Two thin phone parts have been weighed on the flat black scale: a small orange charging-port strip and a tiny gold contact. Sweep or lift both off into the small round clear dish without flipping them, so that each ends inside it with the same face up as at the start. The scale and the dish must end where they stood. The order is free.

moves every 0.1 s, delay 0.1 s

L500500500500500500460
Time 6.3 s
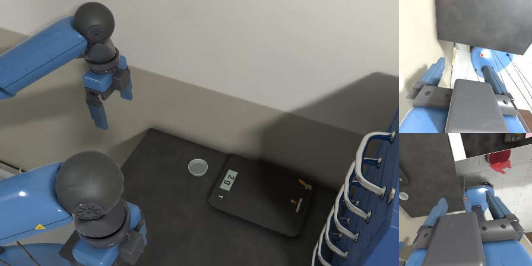C548 R470654315500600500458500409094e393612304 L452664413500600500458500409094e378630393

R498500496 L507499498499500499460
R495500490 L517499494499501497460
R493500486 L529499490498501495500
R493499483 L540498487497501493460
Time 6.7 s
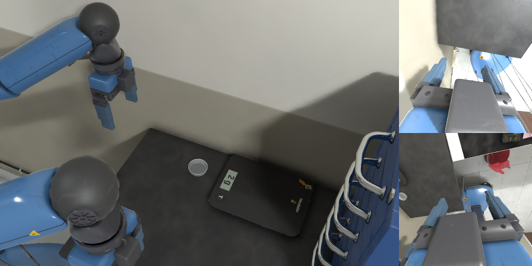C548 R469654313500600500458500409094e392613303 L455664412502600499458500409087e380630394

R493500484 L548498484496501492460
R495500489 L551498483495502491460
R497500494 L553497483495502490472
L553497483496502490500
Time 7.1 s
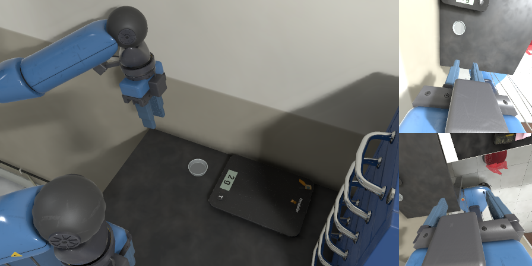C548 R466654306500600500458500409094e389615300 L475663405513599493456500410029e393630396

R499500500 L553497483496501491500
L553497483495501491500
L553497483495502490500
L553497482495502490500
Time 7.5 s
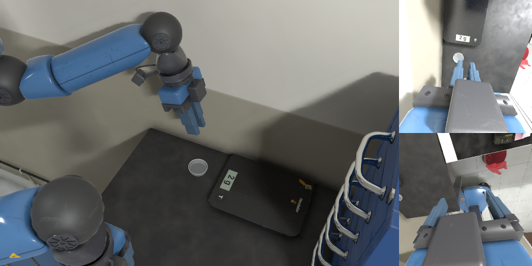C548 R466654306500600500458500409094e389615300 L502662396528595485453500411016e407627397

L553497483495501490500
L553497483495501491500
L552497483495502491500
L552498483495502490500
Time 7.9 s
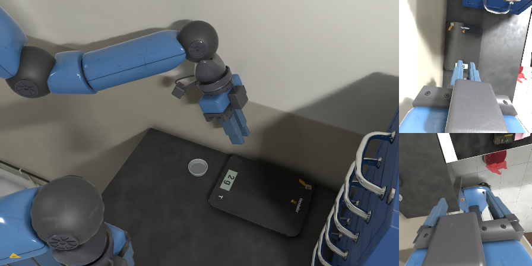C548 R466654306500600500458500409094e389615300 L523661389538590478452499412016e422622397

L550498484495502491500
L547497485496501492500
L541497487497501492500
L534498490497501493500
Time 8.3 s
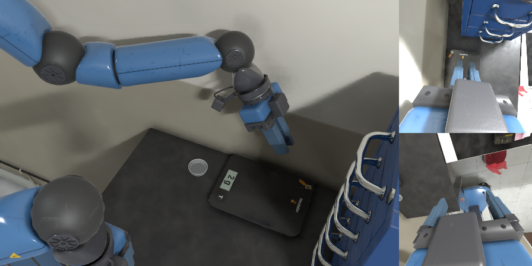C548 R466654306500600500458500409094e389615300 L548660381550582470449500414016e437613396

L526498492497501495500
L520498494498500496500
L512499497499500498500
L504500499
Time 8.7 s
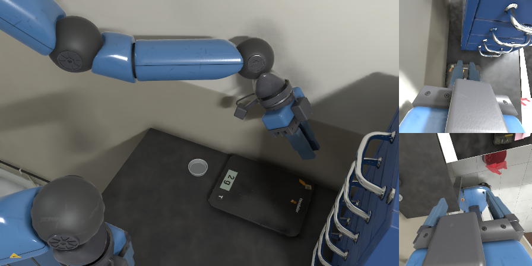C548 R466654306500600500458500409094e389615300 L559660377555577467448500414016e446605396

L500500500
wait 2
R500501500 L500502500
R500506500e500507500 L500506500e499507500
R500513500e500514500 L500512500e499515500
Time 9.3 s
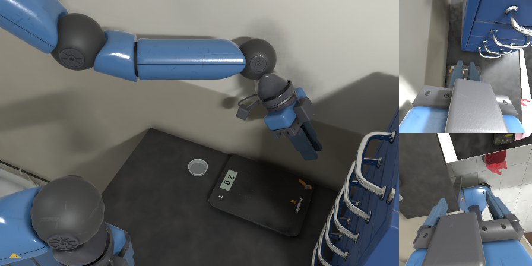C548 R466654306500600500458500409094e389615300 L559660377555577467448500415016e448604396

R500519500e500519500 L500519500e499520500
R500523500e499521500 L500524500e500520500
R500524500e499521500 L500525500e500520500
R500523500e499521500 L500522501e500520500
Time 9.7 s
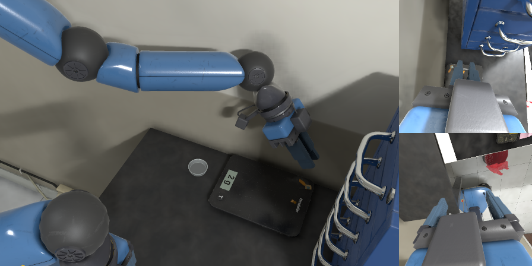C548 R466661306500600500458500409094e388623300 L559667377555577467448500415016e448612396

R500521500e500521500 L500520501e500521500
R499521500e500521500 L500521500e500521500
R500520500e500521500 L500520500e499521500
R500519500e500521500 L500519500e499522500
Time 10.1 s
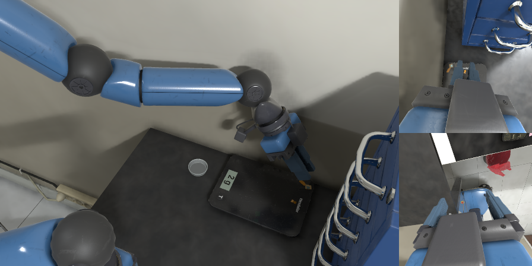C548 R466673306500600500458500409094e388633300 L559679377555577467448500414016e448621396

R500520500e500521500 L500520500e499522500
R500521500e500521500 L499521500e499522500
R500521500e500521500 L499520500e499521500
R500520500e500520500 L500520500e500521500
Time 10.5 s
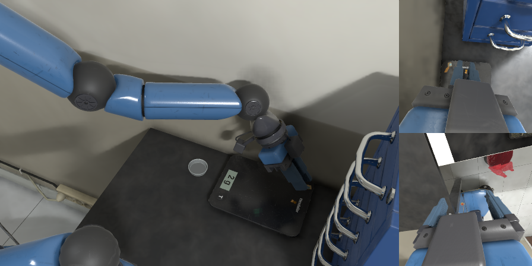C548 R466683306500600500458500409094e388642300 L559688377555577467448500415016e448631396

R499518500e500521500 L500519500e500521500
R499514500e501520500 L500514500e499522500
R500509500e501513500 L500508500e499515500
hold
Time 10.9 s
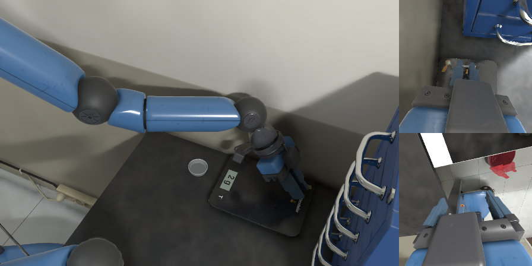C548 R466691306500600500458500409094e388652300 L559696377555577467448500415016e448640396

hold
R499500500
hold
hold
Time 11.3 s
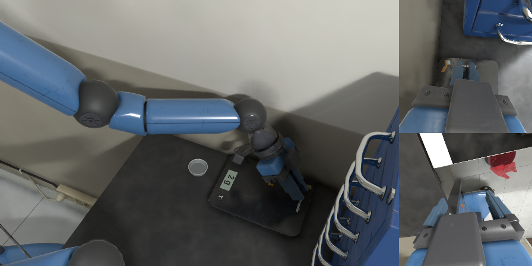C548 R466691306500600500458500409094e389653300 L559697377555577467448500415016e448641396

hold
L498500501500496499505
L496500503500492499500
L494500505499489499500
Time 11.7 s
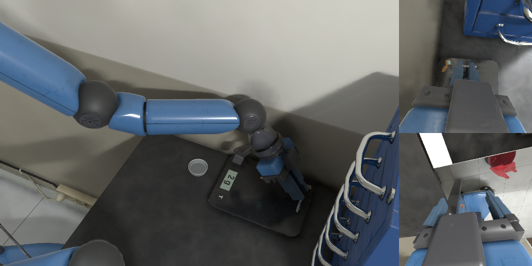C548 R466691306500600500458500409094e389653300 L559697378556577468450500413016e447642395

L494499506499486499500
L492500507500484499500
L492500507500483499500
L492499507499483499500
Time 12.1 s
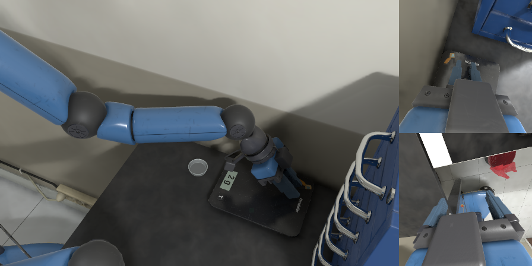C548 R466691306500600500458500409094e389653300 L556697380562576480469500405021e439648394

L492499508500483499500
L492499508500483499500
L492499508500483498500
L492500507500482498500
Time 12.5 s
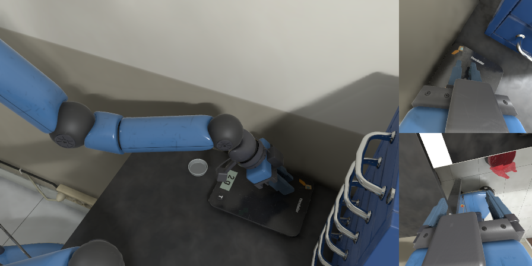C548 R466691306500600500458500409094e389653300 L552697384567575497495500400021e434653391

L492500507500482499500
L493499508500483499500
L492500508500483499500
L492500507500482499500
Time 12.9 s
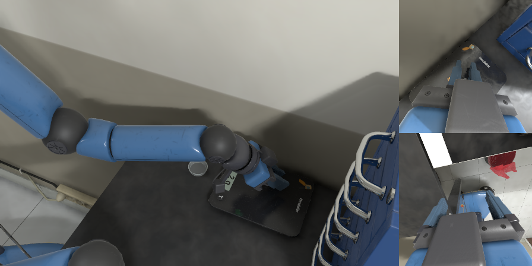C548 R466691306500600500458500409094e389653300 L550696387567573513519500402021e431654389

L492499507501482499500
L492499508501483499500
L492500507500483499500
L493500507500484499500
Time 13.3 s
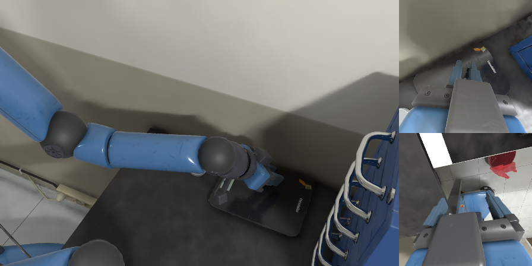C548 R466691306500600500458500409094e389653300 L546696390562572531544500410021e431654386

L493499506501485500500
L494499505501488500500
L495500504500490500500
L496500504500492500500
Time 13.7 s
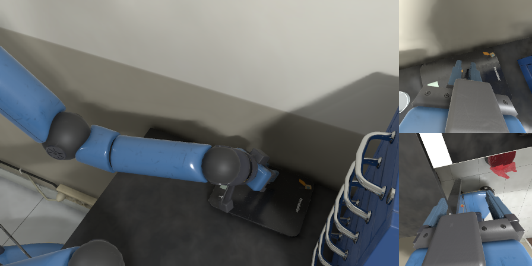C548 R466691306500600500458500409094e389653300 L543696393553571546566500425021e433652384

L498499503500494499500
hold
hold
L499500500
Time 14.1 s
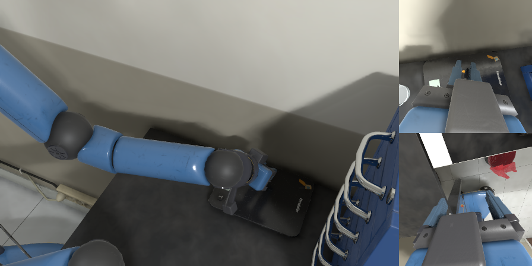C548 R466691306500600500458500409094e389653300 L542696394549570551572499431021e435651383

L499502500500500501500
L499504501500499501500
L500504502
L500504501501499500500
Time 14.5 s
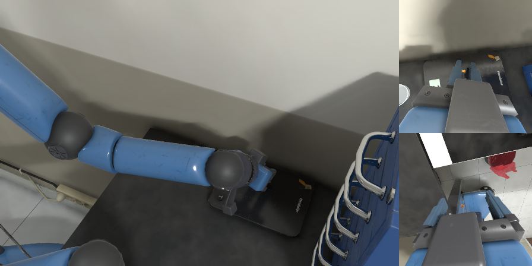C548 R466691306500600500458500409094e389653300 L541697395549571551573500431021e435651383

L499504501
L499504501500499501500
L500504501
L500503500
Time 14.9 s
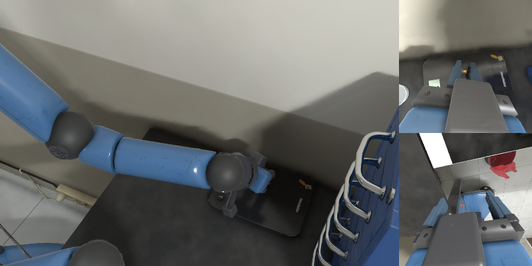C548 R466691306500600500458500409094e389653300 L541699395547571553574501433021e436650383

L499504500
L500504500
L500504500
L500505500
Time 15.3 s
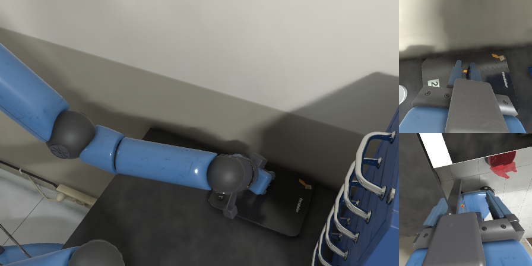C548 R466691306500600500458500409094e389653300 L541700395547571553574501433021e436650383

L500500500
hold
hold
hold
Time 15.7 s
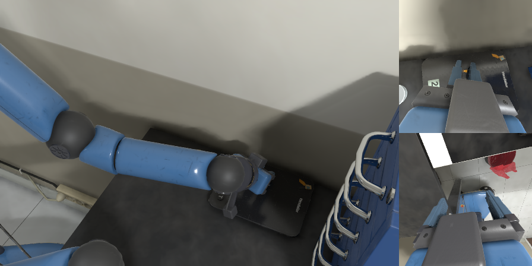C548 R466692306500600500458500409094e389653300 L541700395547571553574501433021e436650383

hold
hold
hold
L499501499500500500489
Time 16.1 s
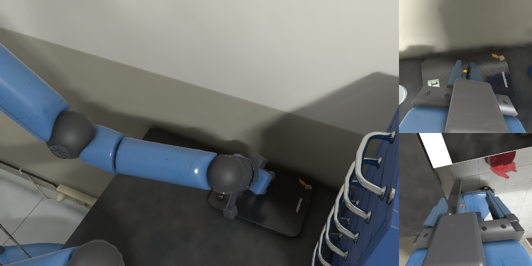C548 R466691305500600500458500409094e389653300 L541700395547571553574501433021e436650383

hold
hold
hold
hold
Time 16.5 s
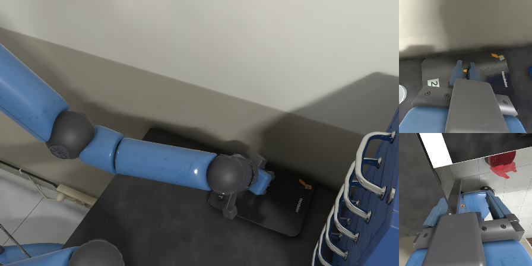C548 R466691306500600500458500409094e389653300 L541700395547571553574501433012e436650382

hold
L500501500500500500497
hold
hold
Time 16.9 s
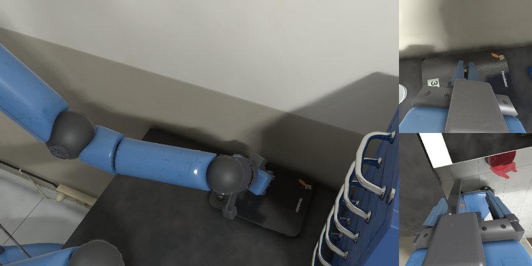C548 R466691306500600500458500409094e389653300 L541700395547571553574501433011e436650382

L495495502500501500500
L488489504500502500500
L476490508500504500500
L464494511500506500500
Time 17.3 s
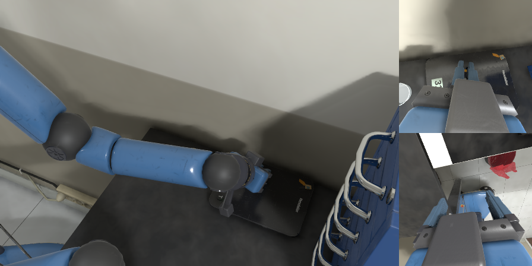C548 R466692305500600500458500409094e389653300 L538698396548571552573501432011e432653383

L456497514500507500500
L453499515500508500500
L456501514500507500500
L461503512500506500500
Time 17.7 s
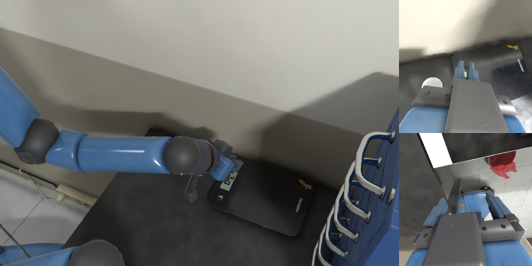C548 R466691306500600500458500409094e389653300 L520697401553571546565500424011e411663390

L468505510500505500500
L474507508501504500500
L482507506501503500500
L489506504500502500500
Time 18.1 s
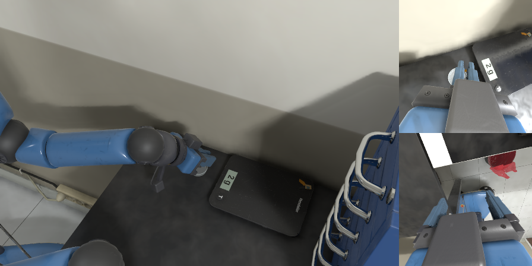C548 R466691306500600500458500409094e389653300 L505699405557571541558500419011e394667393

L494503502
hold
hold
hold
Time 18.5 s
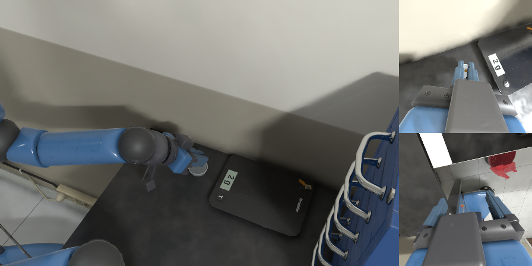C548 R466691306500600500458500409094e389653300 L502700407558571540557500418011e389667394

L500502498500500499500
L499504496
L498505497
L499504499
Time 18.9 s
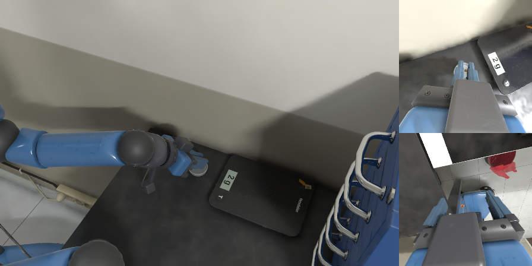C548 R466691306500600500458500409094e389653300 L502702406558570540557500418011e389667394

L500504500
L500503500500500500504
hold
L500500500
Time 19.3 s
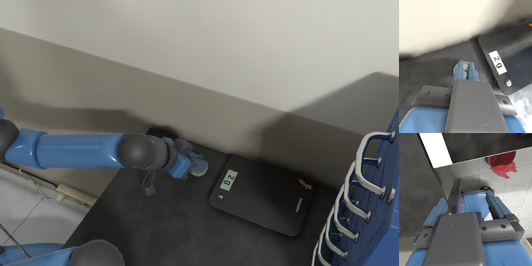C548 R466691306500600500458500409094e389653300 L502703405558570540557500418011e389667394

hold
hold
hold
L500492500
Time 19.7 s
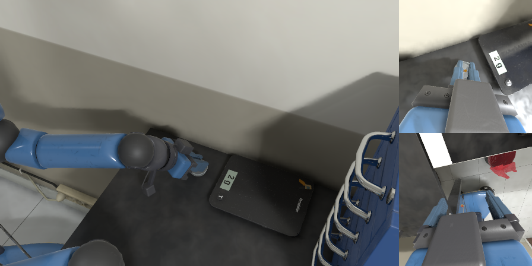C548 R466691306500600500458500409094e389653300 L502703405558570540557500418015e389667394

L502484500500500500485
L512480497500501499500
L523479493501502499500
L535487489501503499500
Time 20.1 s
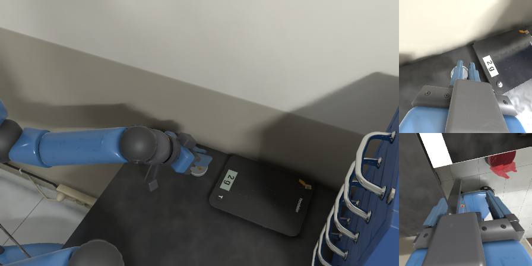C548 R466691306500600500458500409094e389653300 L504697405559570540556499417015e391667394

L544495487501504498500
L547498486502505498500
L547499486502505498500
L546499485501504497500
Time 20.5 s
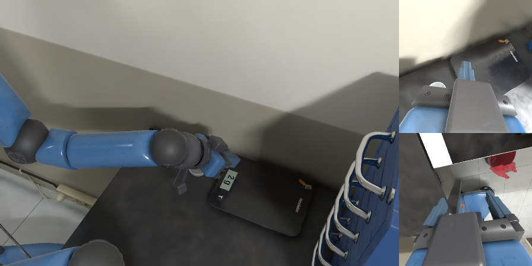C548 R466691306500600500458500409094e389653300 L525694399563567538551501414000e407664391

L546499485501504497500
L545499486501505498500
L544500487501505498500
L540502488500504498500
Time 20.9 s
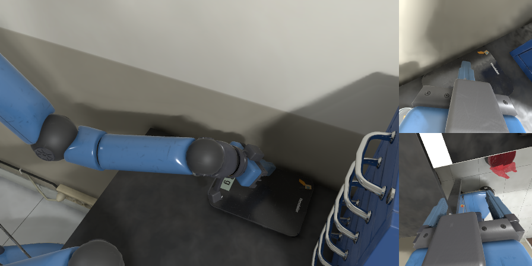C548 R466691306500600500458500409094e389653300 L546694393568565535545501411000e425657387

L534503489500503498500
L527505491500503498500
L522506493500503498500
L516506496
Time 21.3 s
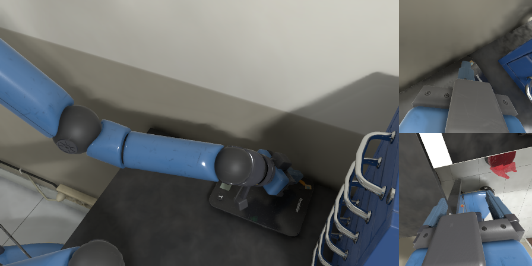C548 R466691305500600500458500409094e389653300 L560696388571562532541500409000e439648384

L510505497500501500500
L504503498
hold
hold
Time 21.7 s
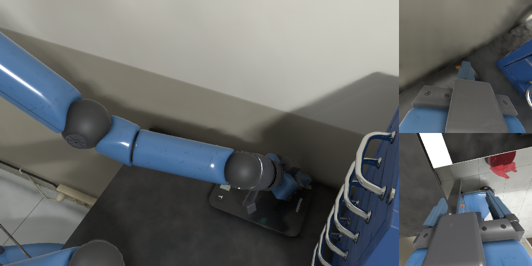C548 R466691306500600500458500409094e389653300 L564697387572562531540500408000e445643383

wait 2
L500501501
L501503501501500499500
L501504501
L500504500
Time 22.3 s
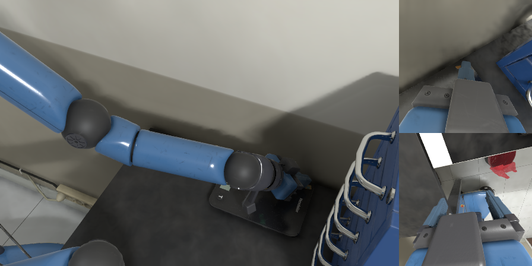C548 R466691306500600500458500409094e389653300 L564698387572561532540500408000e445643383

L500505500
L500504500
L500503500
L499505500
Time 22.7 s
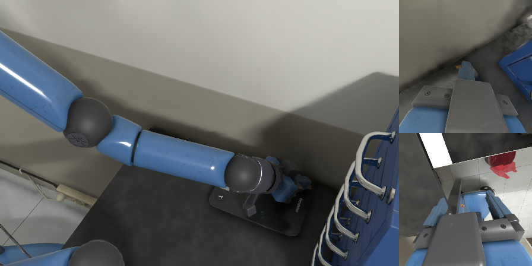C548 R466691306500600500458500409094e389653300 L564700387573561532540500408000e446642383

L499506500
L500500500
hold
hold
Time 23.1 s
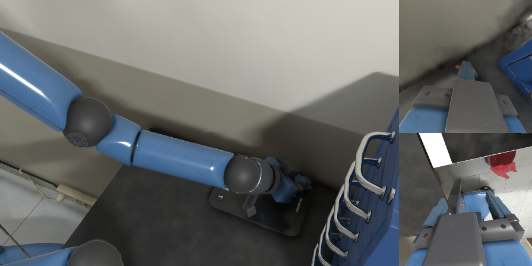C548 R466691305500600500458500409094e389653300 L564700387573561532540500408000e446641383

hold
hold
hold
L497501499
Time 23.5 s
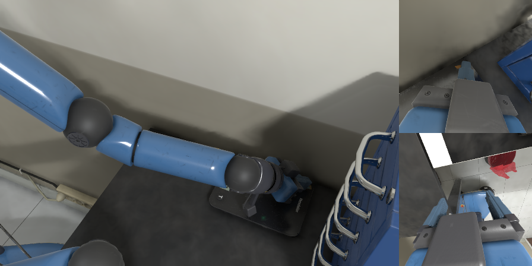C548 R466691305500600500458500409094e389653300 L564700387573561532540500408000e446641383

L495501497
L491501493
L487501490
L485501487
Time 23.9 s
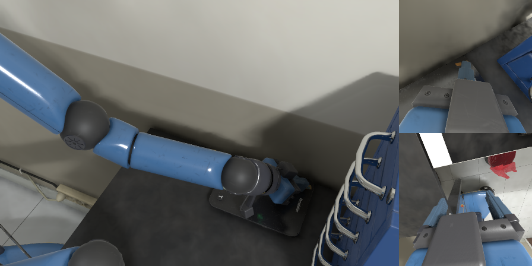C548 R466691306500600500458500409094e389653300 L562700386573561532540500408000e444644383

L485500487
L486500489
L489500491499501501500
L495496495499503501500
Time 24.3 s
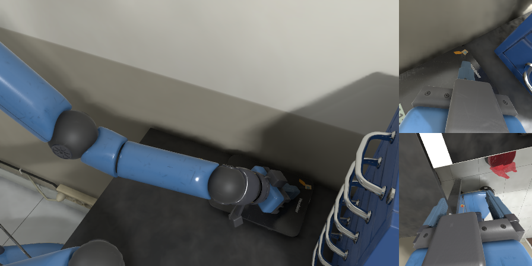C548 R466691306500600500458500409094e389653300 L557700381573561532540500408000e437649381

L501493498500506502522
L505494500499511503500
L506496501498515504500
L506498500499517505500
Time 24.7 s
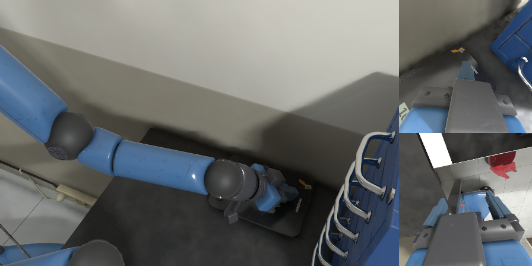C548 R466691305500600500458500409094e389653300 L555698379573563526533501406000e435651383

L506498500499517505500
L505498500499516504500
L504498500500513503500
L503499500500507502500
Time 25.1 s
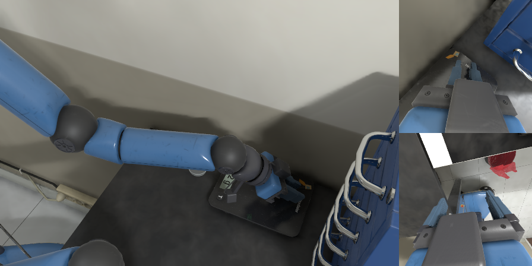C548 R466691306500600500458500409094e389653300 L558698379572569504506500400022e437650388

hold
hold
hold
L505500505501498499500
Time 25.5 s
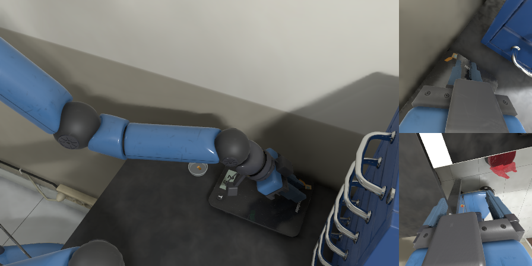C548 R466691305500600500458500409094e389653300 L559697379571570499499500400022e438649389

L512500511501497498500
L516499514500496497500
L516499515500495496500
L513499512500496497500
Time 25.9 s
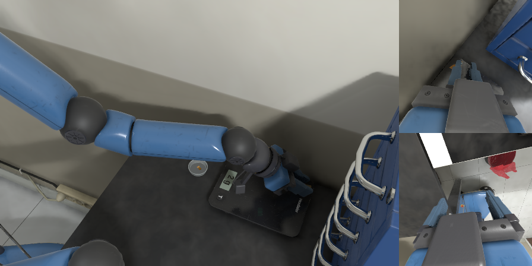C548 R466691306500600500458500409094e389653300 L564697384573568504505500400022e442647389

L509499508500498498500
L505499504
hold
hold
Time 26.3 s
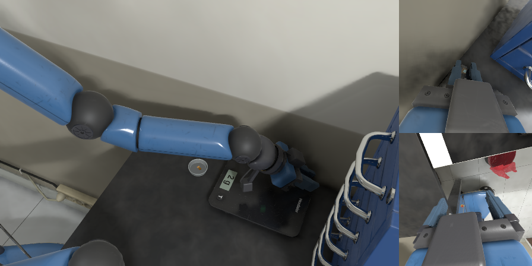C548 R466691306500600500458500409094e389653300 L568697387575566506507500400022e445643390

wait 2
L500501500
L500502501
L500502501
L500503500
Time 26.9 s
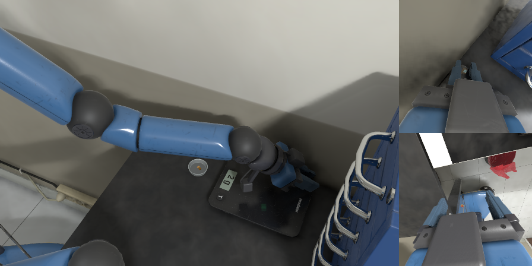C548 R466691306500600500458500409094e389653300 L568698387575566506507500400022e446643390

L500504500
L500504500
L499503500
L499503500
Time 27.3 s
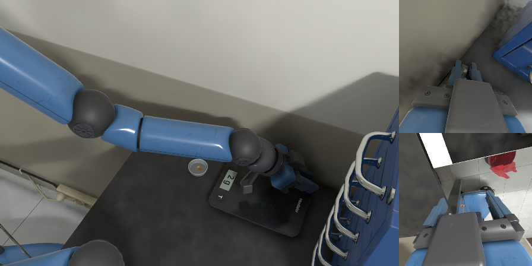C548 R466691306500600500458500409094e389653300 L568700387575566506507500400022e446643390

L500503500
L500504500
L499506500
L499507500
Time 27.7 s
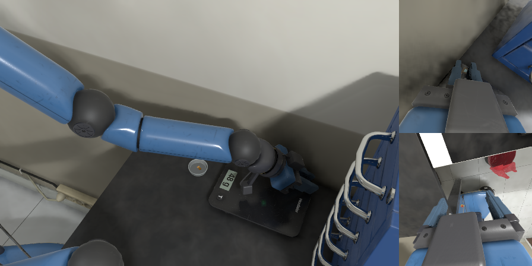C548 R466691305500600500458500409094e389653300 L568700387576565506507500400022e447642390

L499500500
L499500500500500501500
hold
hold
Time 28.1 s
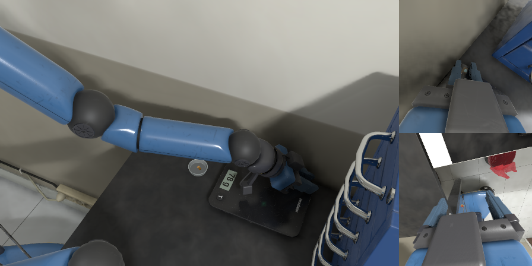C548 R466692306500600500458500409094e389653300 L568700387575565506507500400022e446643390

hold
hold
L500500500500500500488
hold
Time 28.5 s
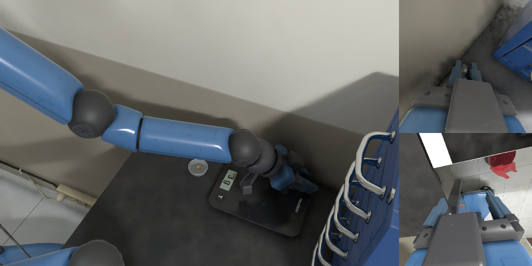C548 R466691305500600500458500409094e389653300 L568700387575565506507500400022e446643390

hold
hold
hold
hold
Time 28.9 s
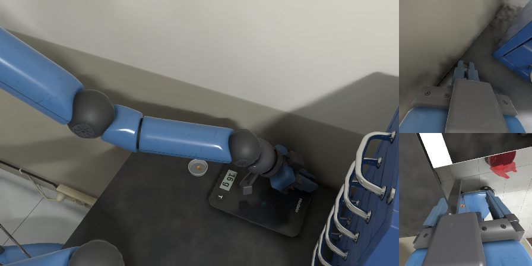C548 R466691306500600500458500409094e389653300 L568700387575565506507500400012e446643390

hold
hold
L495495501
L490490503499501500500
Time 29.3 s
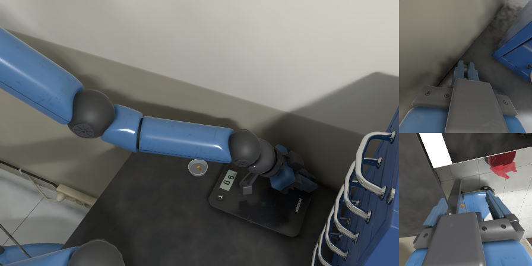C548 R466691305500600500458500409094e389653300 L568700387575565506507500400012e446643390

L480490506498502500500
L468494507497504500500
L459497509497505500500
L455499511496505500500
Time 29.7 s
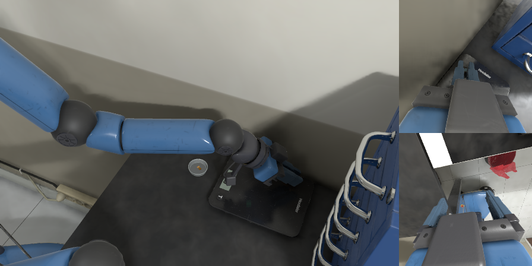C548 R466692305500600500458500409094e389653300 L559697389575566501504497400012e435652392

L454500510495505500500
L453500510496505500500
L453500511496505500500
L454500511495506500500
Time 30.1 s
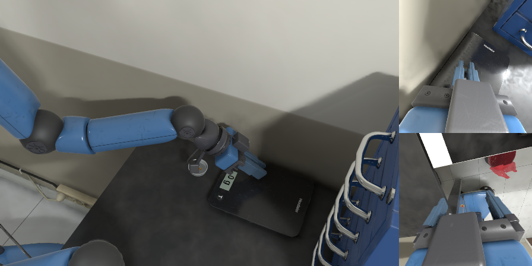C548 R466691306500600500458500409094e389653300 L536696394575566490495490401012e414662396

L455500511496505500500
L456501510496505500500
L460502509496505500500
L466502508497504501500
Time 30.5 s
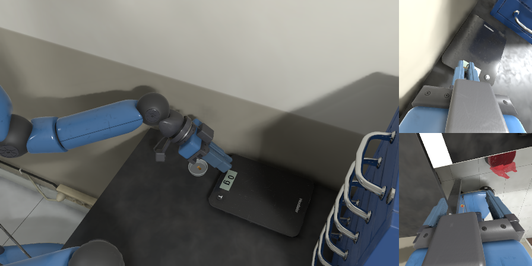C548 R466691306500600500458500409094e389653300 L516697399574565480487484402012e396666397

L472504506497503501500
L478506505498502500500
L484506504499502500500
L489504503
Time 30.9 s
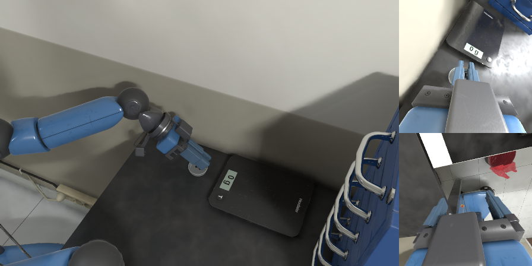C548 R466691306500600500458500409094e389653300 L504698401572564474483480403012e386667395

L494502501
L498500500499500500500
L500500500
hold
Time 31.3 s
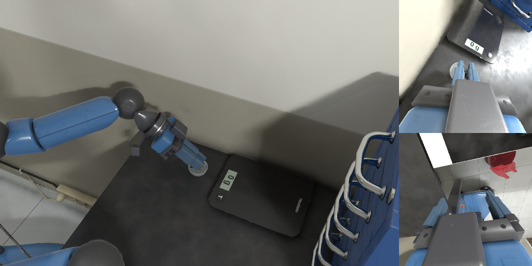C548 R466691306500600500458500409094e389653300 L502699402572564473482479404012e383667395

hold
L501502501
L502504501
L502505501
L501505500
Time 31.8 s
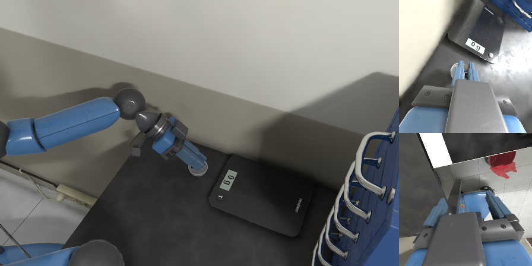C548 R466691306500600500458500409094e389653300 L502700402572564473482479404012e384667395

L500504501
L500503501
L500501501
hold
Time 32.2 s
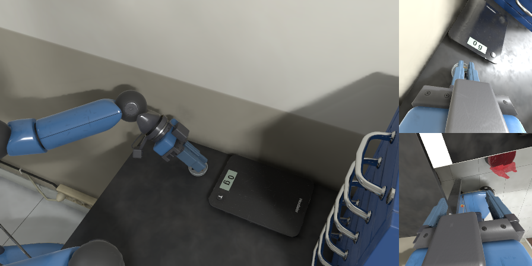C548 R466691306500600500458500409094e389653300 L503702402572564473482479404012e384667395

hold
L500500500501501500504
hold
L500500500500500500500
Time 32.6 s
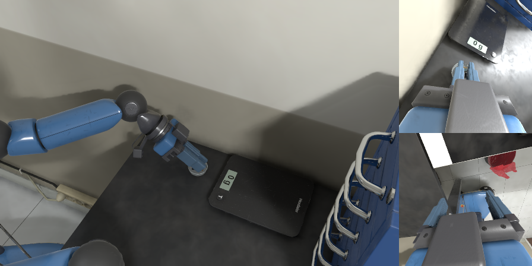C548 R466691306500600500458500409094e389653300 L503702403572564473482480404012e384667395

hold
L499498500
L499491500
L500482500502500500540
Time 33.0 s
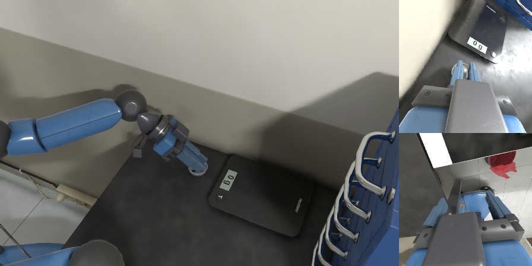C548 R466691306500600500458500409094e389653300 L503702403572564473482480404016e384667395

L500475500506500499540
L500471500510500498540
L500474500510500498540
L500480499509500498535
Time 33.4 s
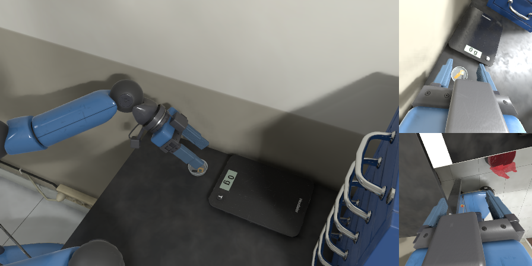C548 R466691306500600500458500409094e389653300 L503690403573565480482490402066e384667395

L500486500507500499500
L500490500505500499500
hold
hold
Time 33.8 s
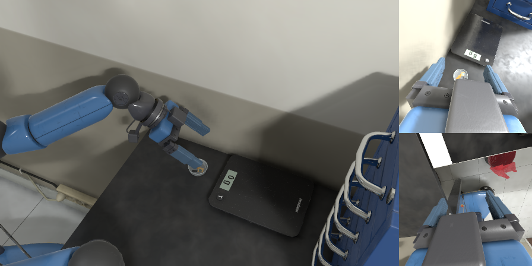C548 R466691306500600500458500409094e389653300 L503685402574566486482500402094e383667395

L500500500
hold
hold
hold
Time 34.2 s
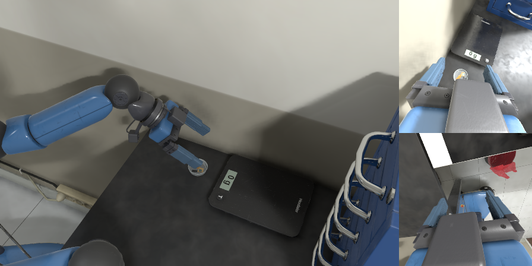C548 R466691306500600500458500409094e389653300 L503685402574565486482500402094e383667395

hold
hold
hold
hold
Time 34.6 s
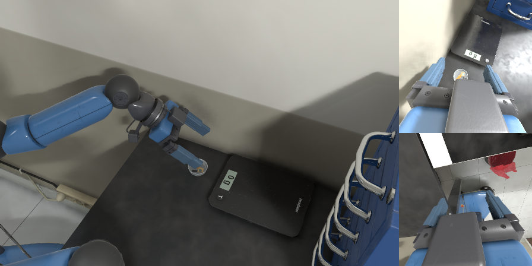C548 R466691306500600500458500409094e389653300 L503685403574565486481500402094e383667395

done
